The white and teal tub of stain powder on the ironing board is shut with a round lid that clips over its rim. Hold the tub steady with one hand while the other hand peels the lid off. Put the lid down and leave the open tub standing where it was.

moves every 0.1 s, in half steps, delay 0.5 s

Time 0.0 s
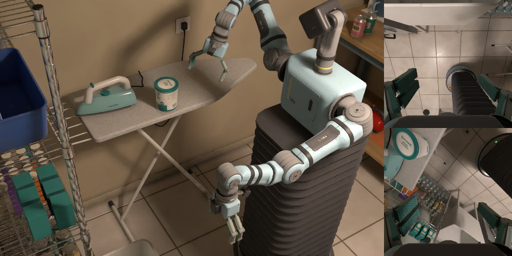C541 R518765642471595486591522464120e567705701 L530809491500600500450500587120e580770519

hold
R501502496498500499500
R499506484491502497500
R498514461477506494500
R500522433462510486500
R504524409447514478500
R504520390432522470500
R504508377419530460500
R503492372406540447500
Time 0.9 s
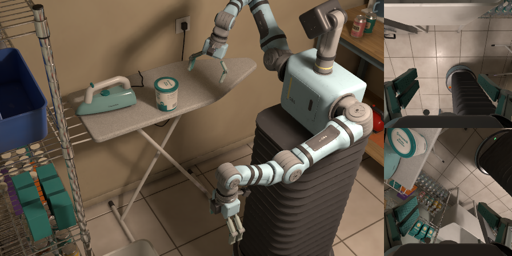C541 R518767638473594479590518461120e565706701 L530809491500600500450500587120e580770520

R490474386401548436500
R473458404392558422500
R446452439390566414500
R417458481388574407500
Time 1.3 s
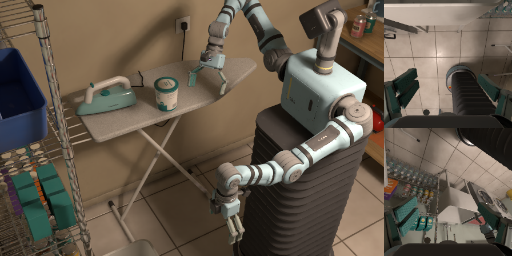C541 R519771619483584448585485449120e558711701 L530809491500600500450500587120e580770520

R394480530389578402500e513636515
R384512579390582402500
R392546625395584409500
R407582662401588415500
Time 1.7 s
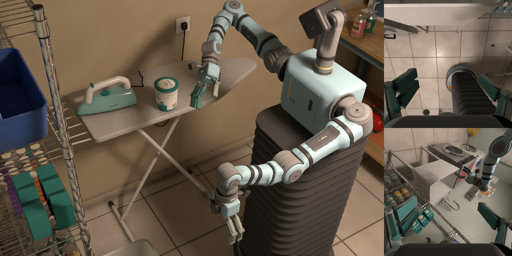C541 R513765596483529406530411467120e546738706 L530809491500600500450500587120e580770520

R441608683411588427500
R475626692420590437500
R510624683433586452500
R536616667446580460500
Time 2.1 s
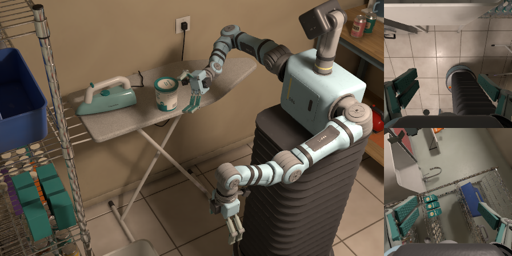C541 R491767611434486426466418546120e551766708 L530809491500600500450500587120e580770519

R553598641460570471500
R556580615470560478500
R545554580479544486500
R529532546489528491500
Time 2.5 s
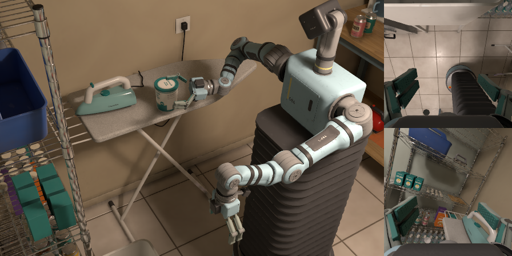C541 R484791648401497485487476596120e566780710 L530809491500600500450500587120e580770519

R512512519
R502502506499506498500
hold
hold
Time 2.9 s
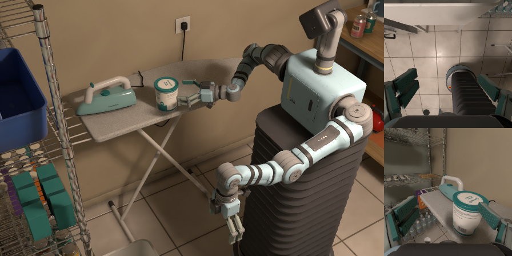C541 R495808672404514524524499597120e578786710 L530809491500600500450500587120e580770519

R490508509499504496500
R479518521498506492500
R464530532496510489500
R453538539495512485500
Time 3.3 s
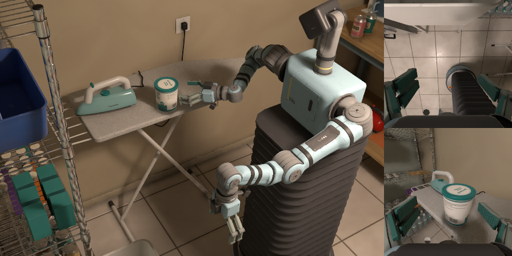C541 R497810674406516529530500596120e579788709 L530809491500600500450500587120e580770519

R444540544493514485500 L500500500
R444536544493512485500
R451530538494510487500
R461520529495506491500
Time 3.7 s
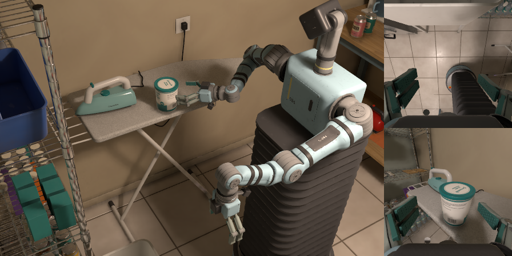C541 R493813678408521533533500594120e575786710 L530809491500600500450500587120e580770519

R469514520496504493500
R475508514
R485502507499500498500
hold
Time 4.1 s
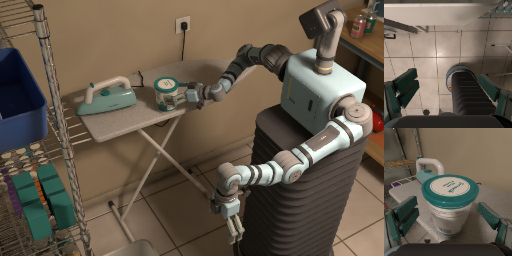C541 R481821688414531540542500591120e568785708 L530809491500600500450500587120e580770519

hold
R502500499500500500467
hold
R500500500
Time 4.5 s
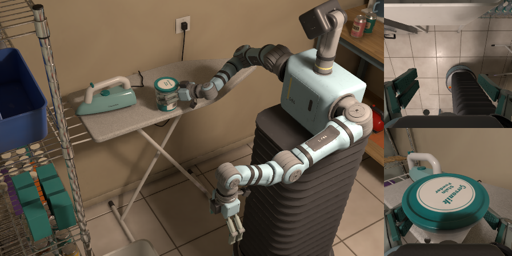C541 R475823691416534541544500590120e565785707 L530809491500600500450500587120e580770519

hold
hold
hold
hold
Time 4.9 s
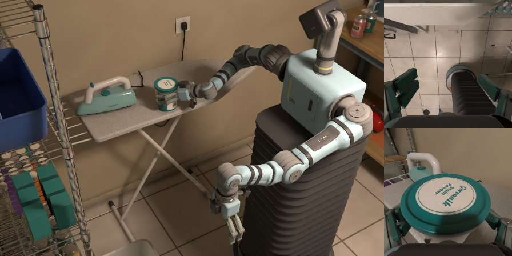C541 R475823691416534541544500590109e565785707 L530809491500600500450500587120e580770519

hold
R498482494500498500500 L494504506503506503500
R495462483500494500500 L488508514506512506500
R490446455500484500500 L482512522507520510500
R486440427501476502500 L479516527510526514500
R486448406501470502500 L476516530512528517500
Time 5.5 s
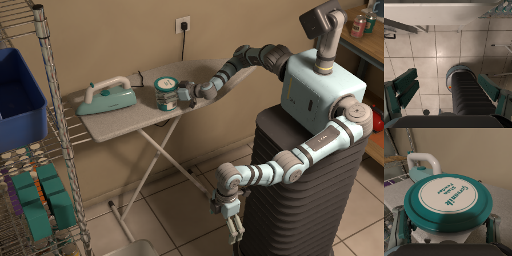C541 R475823691416534541544500590098e565785707 L530809491500600500450500587120e580770519

R484458392501462502500 L475516535514530519500
R486470387501460502500 L474514537513530521500
R489478388499458502500 L474512539513530521500
R493482389499458502500 L474510539513530521500
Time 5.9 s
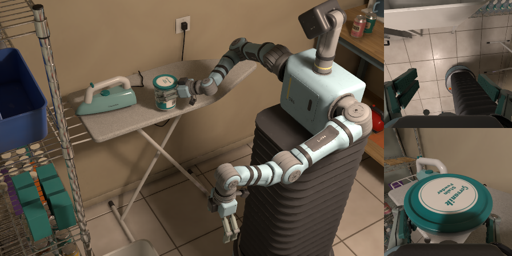C541 R473815683412535533535500594098e559776709 L526812496494600506463492593120e580772520

R495482389499458502500 L474508539513530523500
R500482389499458502500 L477506541514528525500
R503484394499458502500 L479504540512526526500
R506484396498458501500 L479502540512526526500
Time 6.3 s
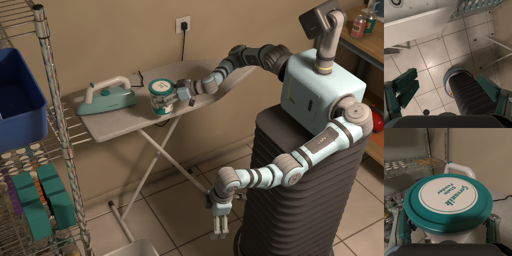C541 R470809660407535509509499600098e560787704 L520815504483597517486480597120e581776522

R507486400498458501500 L479500542512526526500
R509486401498460501500 L480498544512526526500
R512484402498458501500 L480494544511526528500
R517482405498458501500 L483492541511524530500
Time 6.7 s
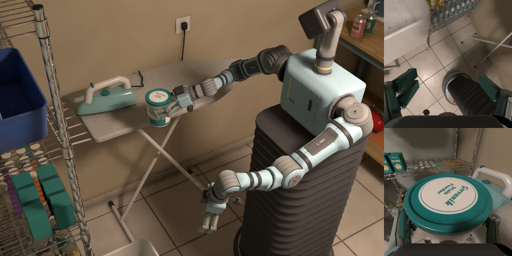C541 R469806638408534482480499598098e560799694 L515816512472591530511472595120e582780523

R519484406498458501500 L484490543511522530500
R522484408500460500500 L485486540511522530500
R523482411500460500500 L487484540512520532500
R527480412498458501500 L487484540512520534500
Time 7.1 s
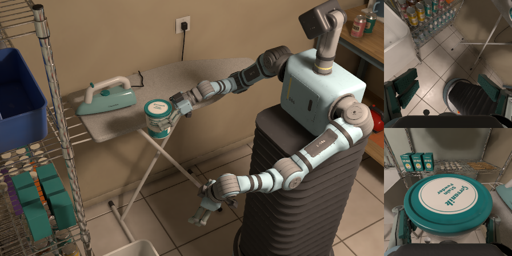C541 R470805617417535456454500589098e557806682 L510816522464583543534469589120e583783524

R531480415498458501500 L489482539512518534500
R534480419498460501500 L490478536510516533500
R537478422500462500500 L492476536510516533500
R539476423500460500500 L494472535511514534500
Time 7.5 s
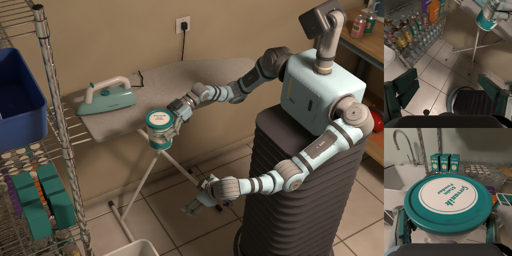C541 R473803597433535435430500572098e553810670 L507814530455570556555472579120e585787526

R542476426500460500500 L497474532512512534500
R545474430498462501500 L496472528511510534500
R545474436498464501500 L497472526510510533500
R536478453498472501500 L500478519508506525500
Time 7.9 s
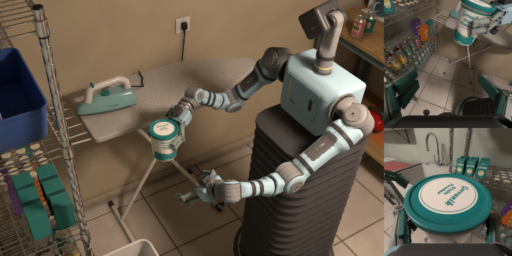C541 R480800579454534418413500549098e548811656 L504809539448554566570482569120e586791528

R526482469500480500500 L502484512508504519500
R514488485 L502490508
R507492496
hold
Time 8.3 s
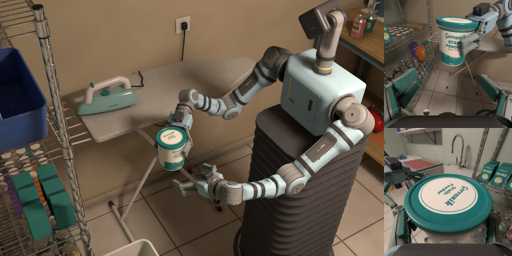C541 R488796565478534409403500524098e544809644 L503804545443536574578495562120e588795530

hold
hold
hold
hold
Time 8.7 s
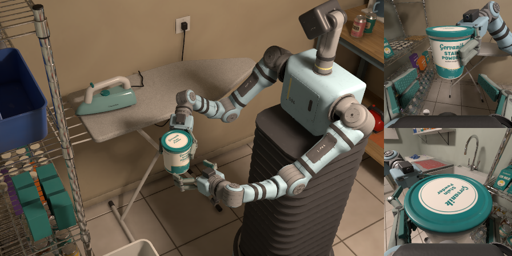C541 R491794560486534407401500515098e543807639 L503802546442529576579500561120e589796530

R502496501
L502498501
R502496501
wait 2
L493502512506500505500
L483506528511502509500
L469512549514502512500
L459514563517502514500
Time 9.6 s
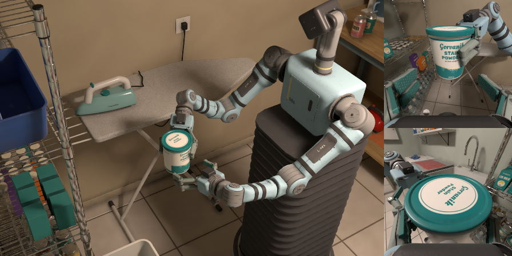C541 R492794560486534407401500515098e543807639 L503802547442529576579500561120e589796530

L457512565514500510500
L464508553508498506500
L472504540503498503500
L479504527
L490502514
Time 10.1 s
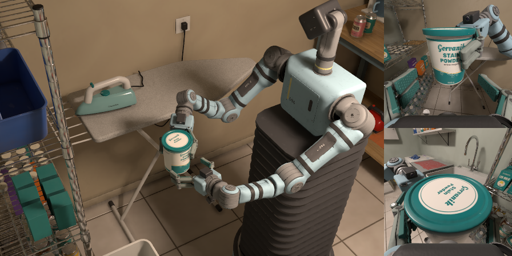C541 R492794560486534407401500515098e543807639 L498804554441518579580500560120e586794535

L497500505
hold
L500498500500500500464
hold
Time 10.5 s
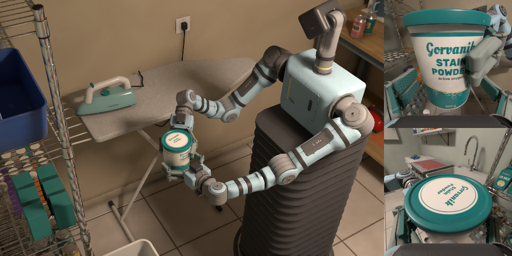C541 R492794560486534407401500515098e543807639 L491805565441510580581500559120e581789538

hold
hold
hold
hold
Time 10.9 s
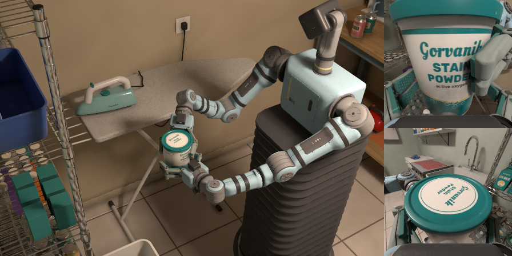C541 R492794560486534407401500515098e543807639 L490806566441511580580500560120e581789538

hold
hold
R502498499500500500521
hold
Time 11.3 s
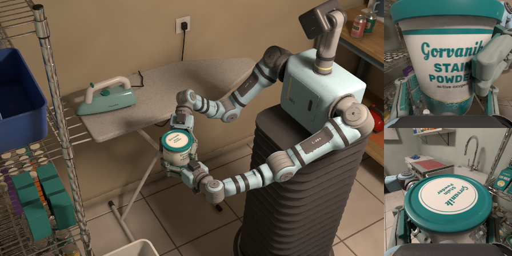C541 R492794560486534407401500515098e543807639 L490806566441510580580500559094e580788538

L502498501
R502500501
hold
hold
R502496499502498501500
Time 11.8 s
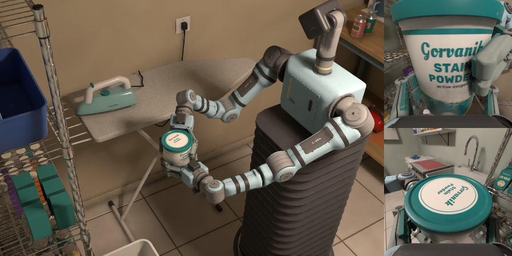C541 R492793560486534407401500515106e543807639 L490806566441511580580500559094e580788538

R502488501510498499500
R502476501518500497500
R501466502526500496500
R501462502532500496500
R501462504534500496500
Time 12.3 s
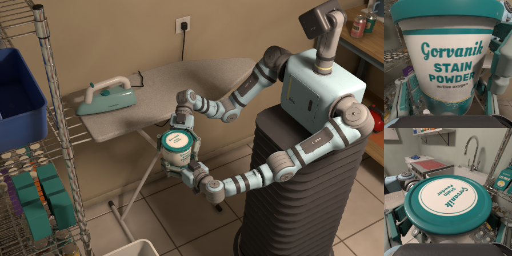C541 R492794560486534407401500515119e543807639 L490806566441510580580500559094e581789538

R503466503528502496500
R503472503522500495500
R502482501514500498500
hold
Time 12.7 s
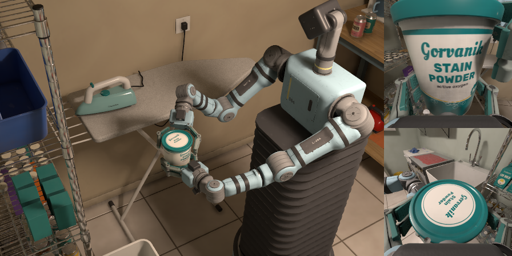C541 R492788560487547413401500514119e536800632 L490806566441510580580500560094e581789538

hold
hold
R502498501500500500482
hold
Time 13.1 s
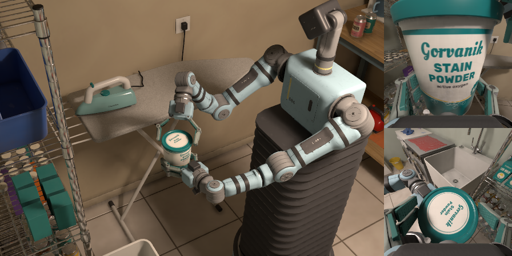C541 R492782561489563423401500515119e532791624 L490806566441510580580500560094e581789538

hold
hold
hold
hold
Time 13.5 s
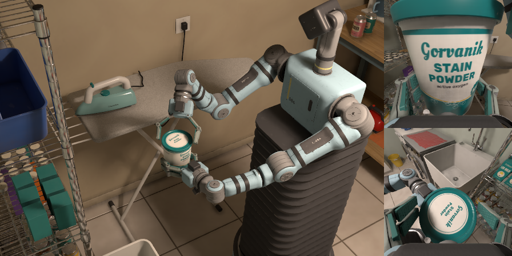C541 R492782561489564424401500515119e532791624 L490806566441510580580500559094e581789538

R500498500499500498500
R501496502500500494500
R502494501499500490500
R502492501498500486500
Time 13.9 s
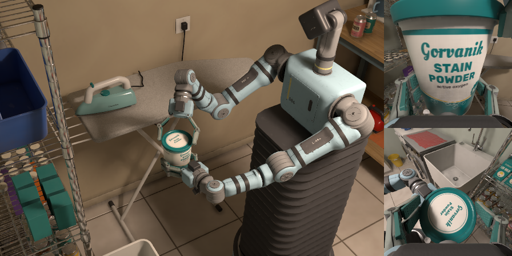C541 R492781561489564424401500515110e532791624 L490806566441510580580500560094e581789538

R504486499499500484500
R504482499499500482500
R504484501500500485500
R502490501499500496500
hold
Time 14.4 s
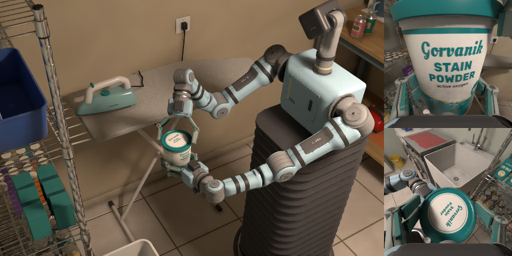C541 R491781561491564424401503515110e531790625 L490805566441511580580499559094e581789538

R502498499
hold
R501488502
R499470504501502502500
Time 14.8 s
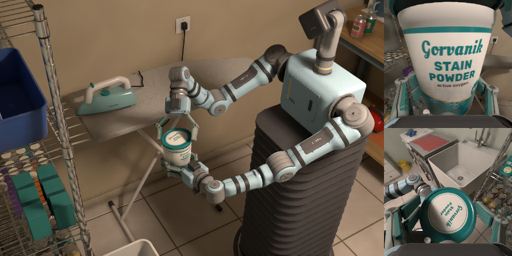C541 R492778561497564423402513514110e528786625 L490806566441510580580500560094e581789538

R490452514501510502500
R478442532501520504500
R468448547499528504500
R462468560499534504500
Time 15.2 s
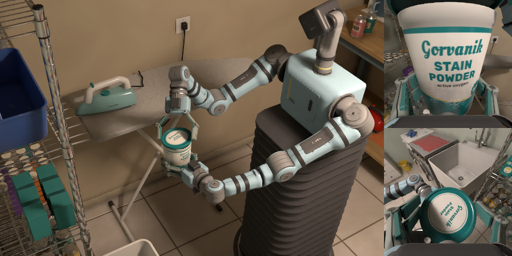C541 R492778561497564423402513514110e528786625 L490806566441510580580500559093e581789538

R459488565501536502500
R462500566501536502500
R464506567502538501500
R467512571502540501500
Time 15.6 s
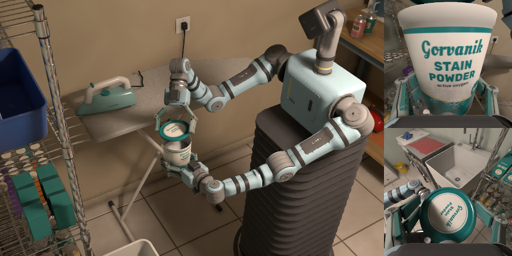C541 R488768566488564424404511524110e525780627 L490806566441510580580500559093e581789538

R471514570502538501500
R471516570502538501500
R472520573502538499500
R475522575500538500500
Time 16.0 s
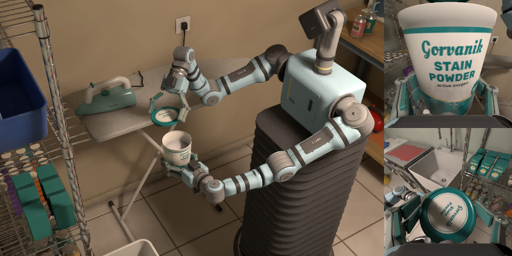C541 R480766580467564430413510549110e523782637 L490806566441510580580500559093e581789538

R477522574501538502500
R479522575502538501500
R480524577502538499500
R482524579502540499500
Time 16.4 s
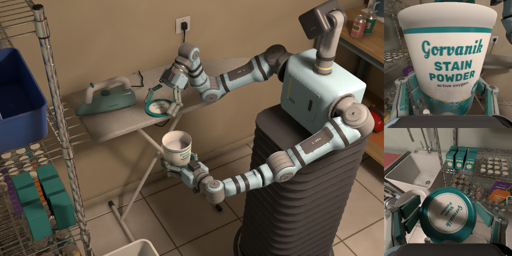C541 R473769594449564442430509571110e524785647 L490806566441510580580500559093e581789538

R485526580502540499500
R487526579502540499500
R489528581502538499500
R492528582502538499500
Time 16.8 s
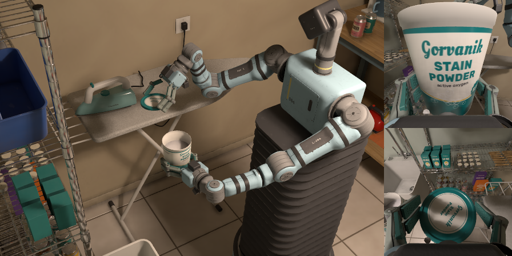C541 R468773610435564458452509587110e527788659 L490806566441510580580500559093e581789538

R494528581502538499500
R496528583502540499500
R499528584502540499500
R499530586502540499500
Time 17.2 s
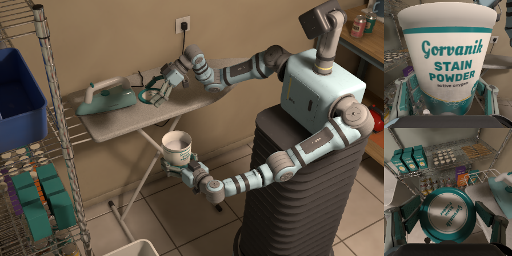C541 R464779627426564478479509597110e531789670 L490806566441510580580500559093e581789538

R501532585502540499500
R504532589502540499500
R507532590502538499500
R509534589500538500500
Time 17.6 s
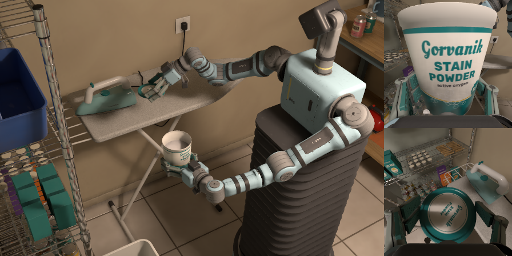C541 R463784642423564496503509600110e534789678 L490806566441510580580500559093e581789538

R510534589500540500500
R513534590502540499500
R515536591501538498500
R519538590501538498500
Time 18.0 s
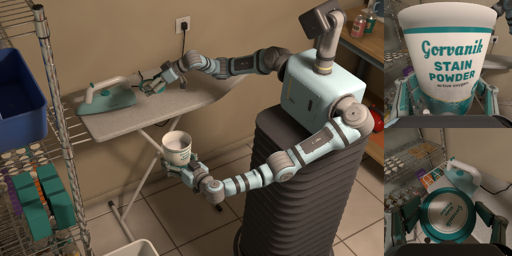C541 R463792662426564521534509594110e540785690 L490806566441510580580500559093e581789538

R522540594500540500500
R524542593500538500500
R527546594501538498500
R531548593501538498500
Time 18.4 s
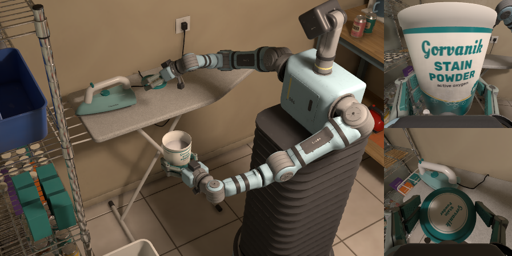C541 R464799681434564540558509581110e545780697 L490806566441510580580500559093e581789538

R533554593500536500500
R535558588500534500500
R535564579499532498500
R534572571499528498500
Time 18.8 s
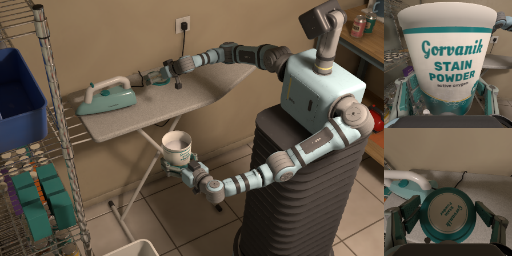C541 R469808700448564557578509561110e548776702 L490806566441510580580500559093e581789538

R530576556502522499500
R521568535502514499500
R514556519
R508538506501502502500
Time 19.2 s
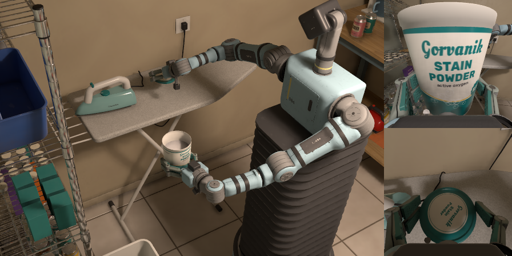C541 R475820720465564568592509539110e550777704 L490806566441510580580500559093e581789538

R506522500
R504510499
hold
hold
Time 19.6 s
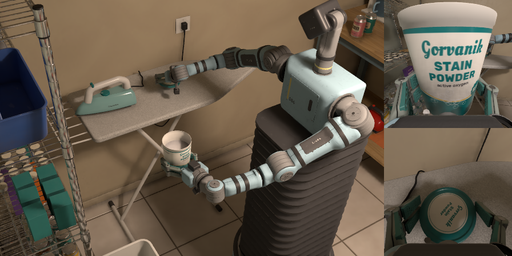C541 R480835730476564573596508525110e552786699 L490806566441511580580500560093e581789538

hold
R502502499498500501510
hold
hold
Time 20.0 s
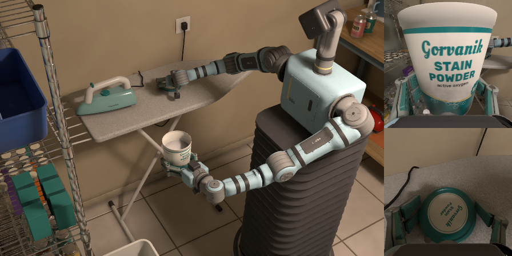C541 R480839730475563573596508525110e552788698 L490806566441510580580500559093e581789538

hold
R502490499
R499470496
R493448483501494498500
R485432465501488498500
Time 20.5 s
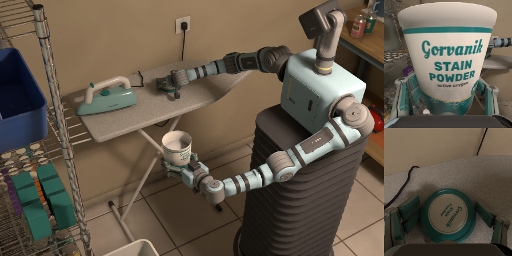C541 R480839730475564573596508526120e552788698 L490806566441510580580500559093e581789538

R479428446501482498500
R473428431503476497500
R471434419503470497500
R471442413502466499500
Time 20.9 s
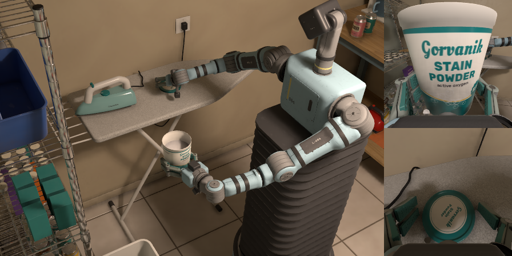C541 R480835730475564573596509526120e552784700 L490806566441510580580500559093e581789538

R475450411502464501500
R479454410504462501500
R482458414504464499500
R483460411502462499500
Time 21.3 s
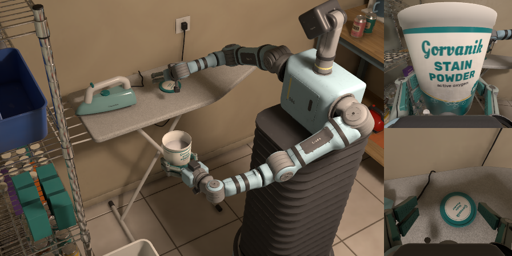C541 R475820717465563569591506541120e550780702 L490806566441510580580500559093e581789538

R488464414502462501500
R491468415502462501500
R494470418501462502500
R498468419501460504500
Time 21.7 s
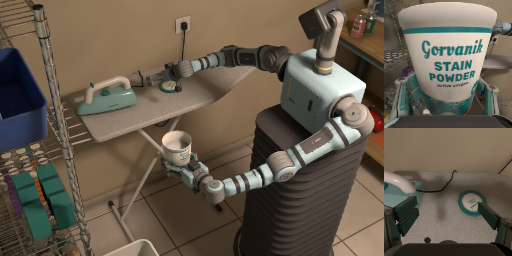C541 R470811701450562561580505560120e548781700 L490806566441510580580500559093e581789538

R501470422501462504500
R503472422501462502500
R506474423502462501500
R508474424502462501500
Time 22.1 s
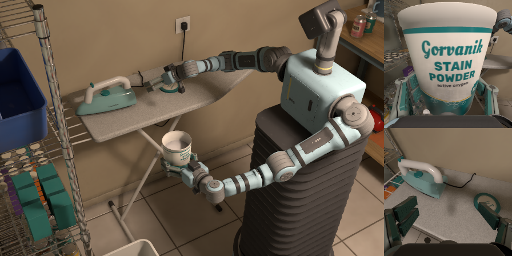C541 R467803680434561544558503582120e546786695 L490806566441510580580500559093e581789538

R511474426501462502500
R513476427499460502500
R515476426501460502500
R518476428501460502500
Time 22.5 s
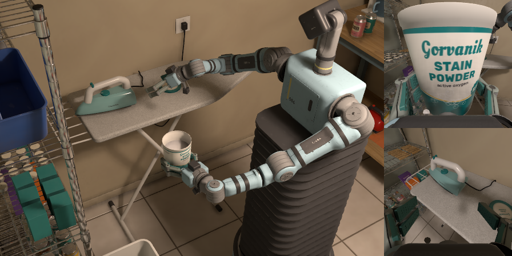C541 R467797664424559525533502594120e545788692 L490806566441510580580500559093e581789538

R520476429499460502500
R523476430499460502500
R525476430499460502500
R527478431501462502500
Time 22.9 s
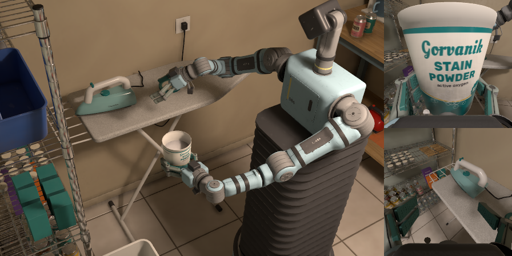C541 R469792648419558504506501600120e543789690 L490806566441510580580500559093e581789538

R529478430499460502500
R531478432499460502500
R532480434499462502500
R534482433499460502500
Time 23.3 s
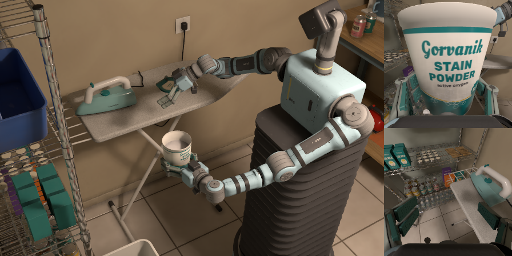C541 R473787634420557482479501598120e541789688 L490806566441510580580500559093e581789538

R536482433496460501500
R538482432496460501500
R540484431498460501500
R542486431498460501500
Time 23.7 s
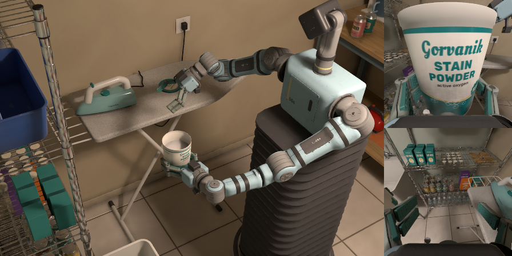C541 R479783620427556461453500588120e539791683 L490806566441510580580500560093e581789538

R542488431496460501500
R544490426496460501500
R538500419496464501500
R530512407496466501500
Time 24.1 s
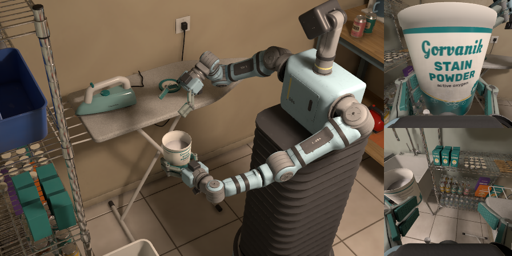C541 R486780606440555442431500572120e536794675 L490806566441510580580500560093e581789538

R513528406498476501500
R493542408500488500500
R480546420500496500500
R479540437
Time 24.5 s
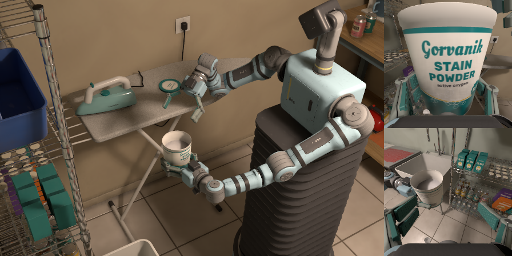C541 R495778591458553427413500550120e535799659 L490806566441511580580500560093e581789538

R483530453
R488522466
R493516477
hold
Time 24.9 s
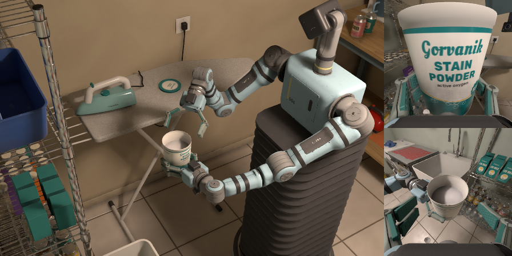C541 R495785571469553421407500536120e541805636 L490806566441510580580500560093e581789538

hold
R501498502
R501498502500500500469
hold
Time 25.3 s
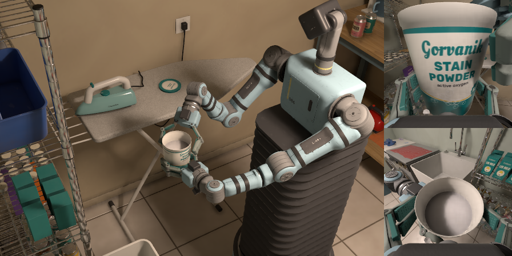C541 R491792561470553421407501536120e544806628 L490806566441510580580500560093e581789538

hold
hold
hold
hold
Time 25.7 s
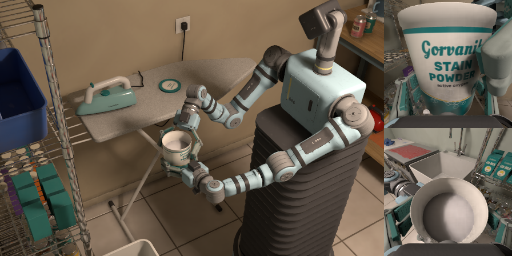C541 R491792560469553421407500537120e544806628 L490806566441510580580500559093e581789538

hold
hold
R502500499 L501498502498500501514
hold
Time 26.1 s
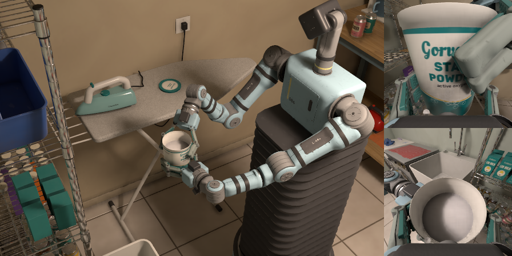C541 R491792561469553421407500537100e544806628 L490806566441510580580500560093e581789538

L502498499500500500500
hold
R495496510501502502500 L506500494500500500512
R483496526501504502500 L512498486
R468500547498510501500 L525496472
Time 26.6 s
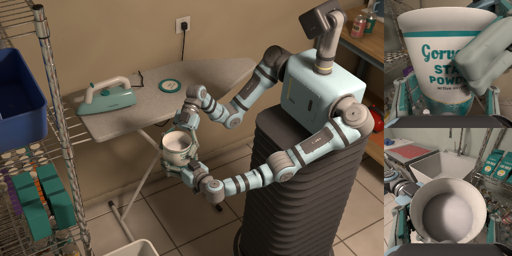C541 R491793560469553421407500536100e545806628 L490805566441511580580500559107e581789539

R455506570498522501500 L537494455
R452510584501532502500 L544492445
R457510584502536501500 L548490444
R463510583502538499500 L542492452
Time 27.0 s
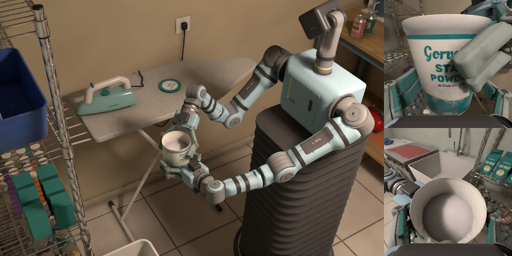C541 R489793563468553421407500538100e543806630 L491805564441511580580500560120e582790538

R467510583500540500500 L532494461
R472508580501540502500 L518496478
R476508580501540502500
R479506582502540501500
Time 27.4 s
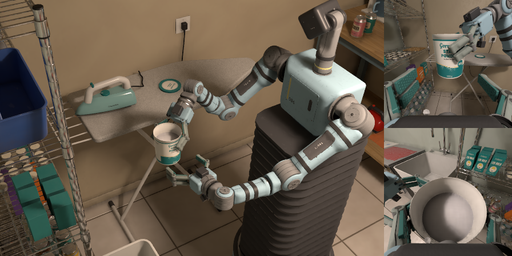C541 R480795579453552429417500555100e542807645 L499804553440511579580500560120e588796533

R481506583502540499500
R485504582500540500500
R490504583501540502500 L504498499
R492504584502540501500
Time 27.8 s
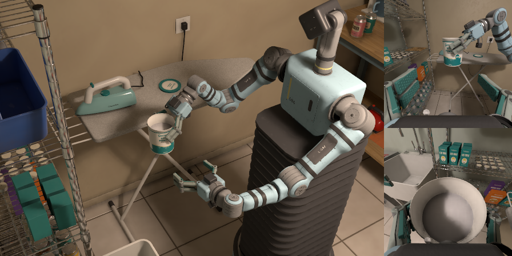C541 R474797596435552445436501576100e544808658 L503803548441511580580500560120e591798530

R493504586502540499500
R494504590500540500500
R498504589500540500500
R500504590502540499500
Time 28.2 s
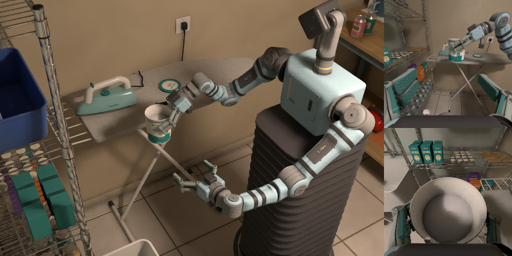C541 R470799611423552462456501590100e546807665 L503803548441511580580500559120e591798530

R501504594502542499500
R504504595502542501500
R508506594502540501500
R511508599502542499500
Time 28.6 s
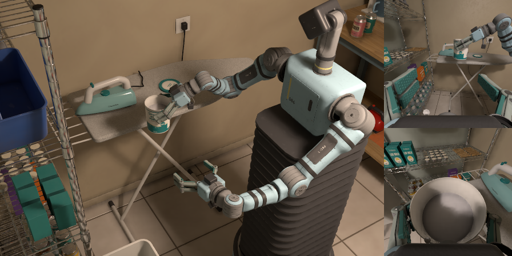C541 R469800632416552488487501599100e549803678 L503803548441511580580500559120e591798530

R512510601502542499500
R513514605502542499500
R518520605502542499500
R520528605502540499500
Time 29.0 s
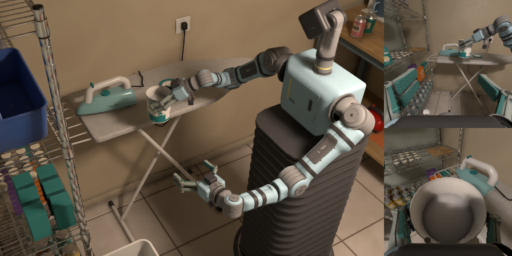C541 R469802651416552512515501599100e550798688 L503803548441511580580500559120e591798530

R521538602502538499500
R519546584501530498500
R517550555501520498500
R513546529500514500500
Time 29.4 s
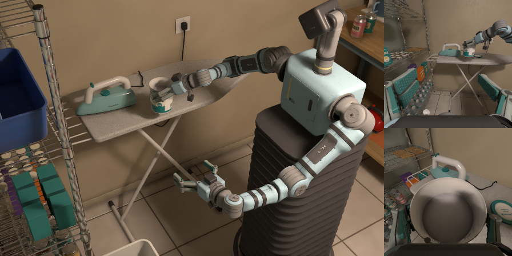C541 R472806672423552536543501590100e552788698 L503803548441511580580500559120e591798530

R507534510500506500500
R505518503
hold
hold
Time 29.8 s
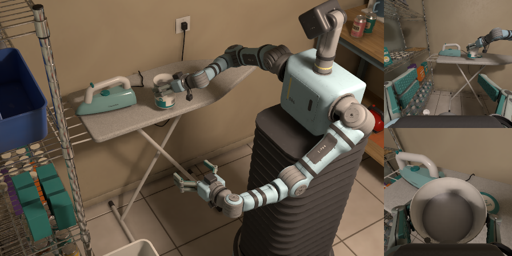C541 R475816690432552552561500579100e556783703 L504803548441511580580500559120e591798530

hold
hold
R502502499500502500512
hold
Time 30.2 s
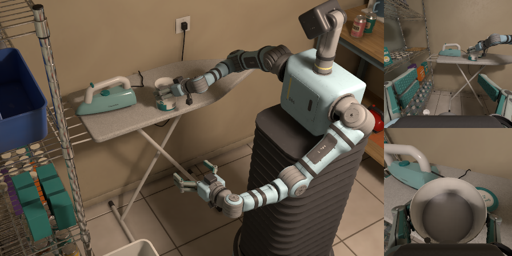C541 R476821691433552553563500578100e558787702 L504803548441511580580500560120e591798530

hold
hold
R505494496501500502508 L500500500
R515484489504500505500
R526470482507500508500
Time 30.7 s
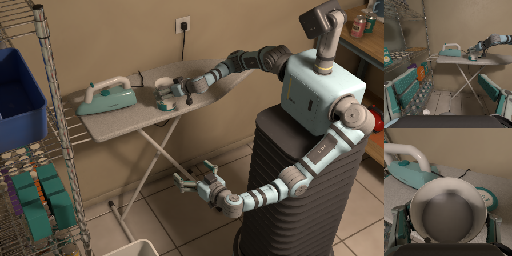C541 R476821691434552554563500578108e558789701 L504803548441511580580500559120e591798530

R534454473510500514500
R542440466514500519500
R546434465517502520500
R544436468518502519500
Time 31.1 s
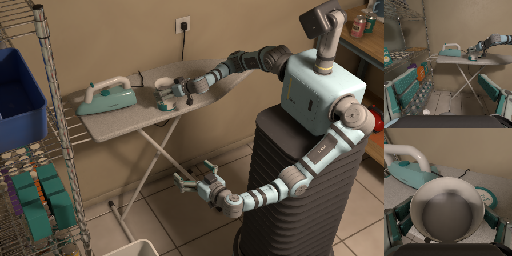C541 R477820690433551554563500578120e558789702 L504803548441511580580500559120e591798530

R539442471516502518500
R531452478514502517500
R521466485510504514500
R512480492507502508500
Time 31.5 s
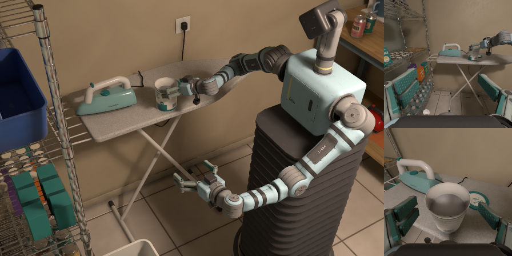C541 R486808683427538557562501578120e561794699 L504803548441510580580500559120e591798530

hold
R502498499
hold
hold
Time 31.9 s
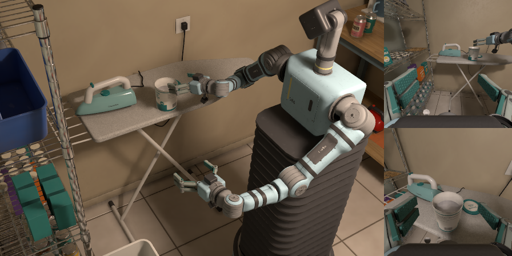C541 R493798678424525561563500578120e566805690 L504803548441510580580500559120e591798530

hold
hold
hold
hold
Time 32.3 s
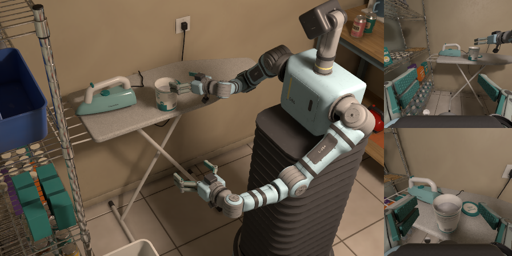C541 R493797677424523561563500578120e567806689 L504803548441511580580500559120e591798530

hold
hold
hold
hold
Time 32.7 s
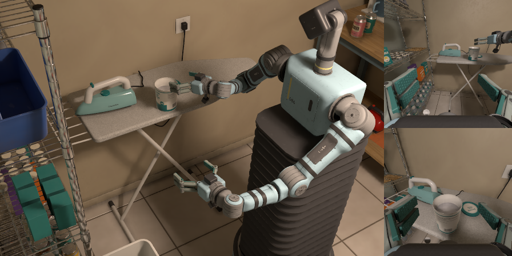C541 R493797677424523561563500578120e567806689 L504803548441511580580500559120e591798530

hold
hold
hold
hold
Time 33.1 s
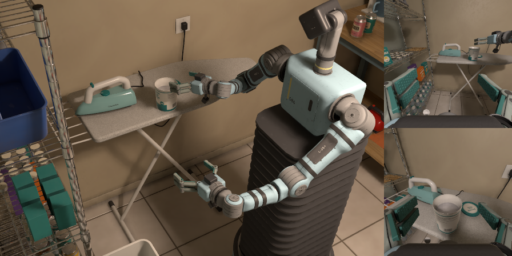C541 R493797677424523561563500578120e567806689 L504803548441511580580500559120e591798530

done
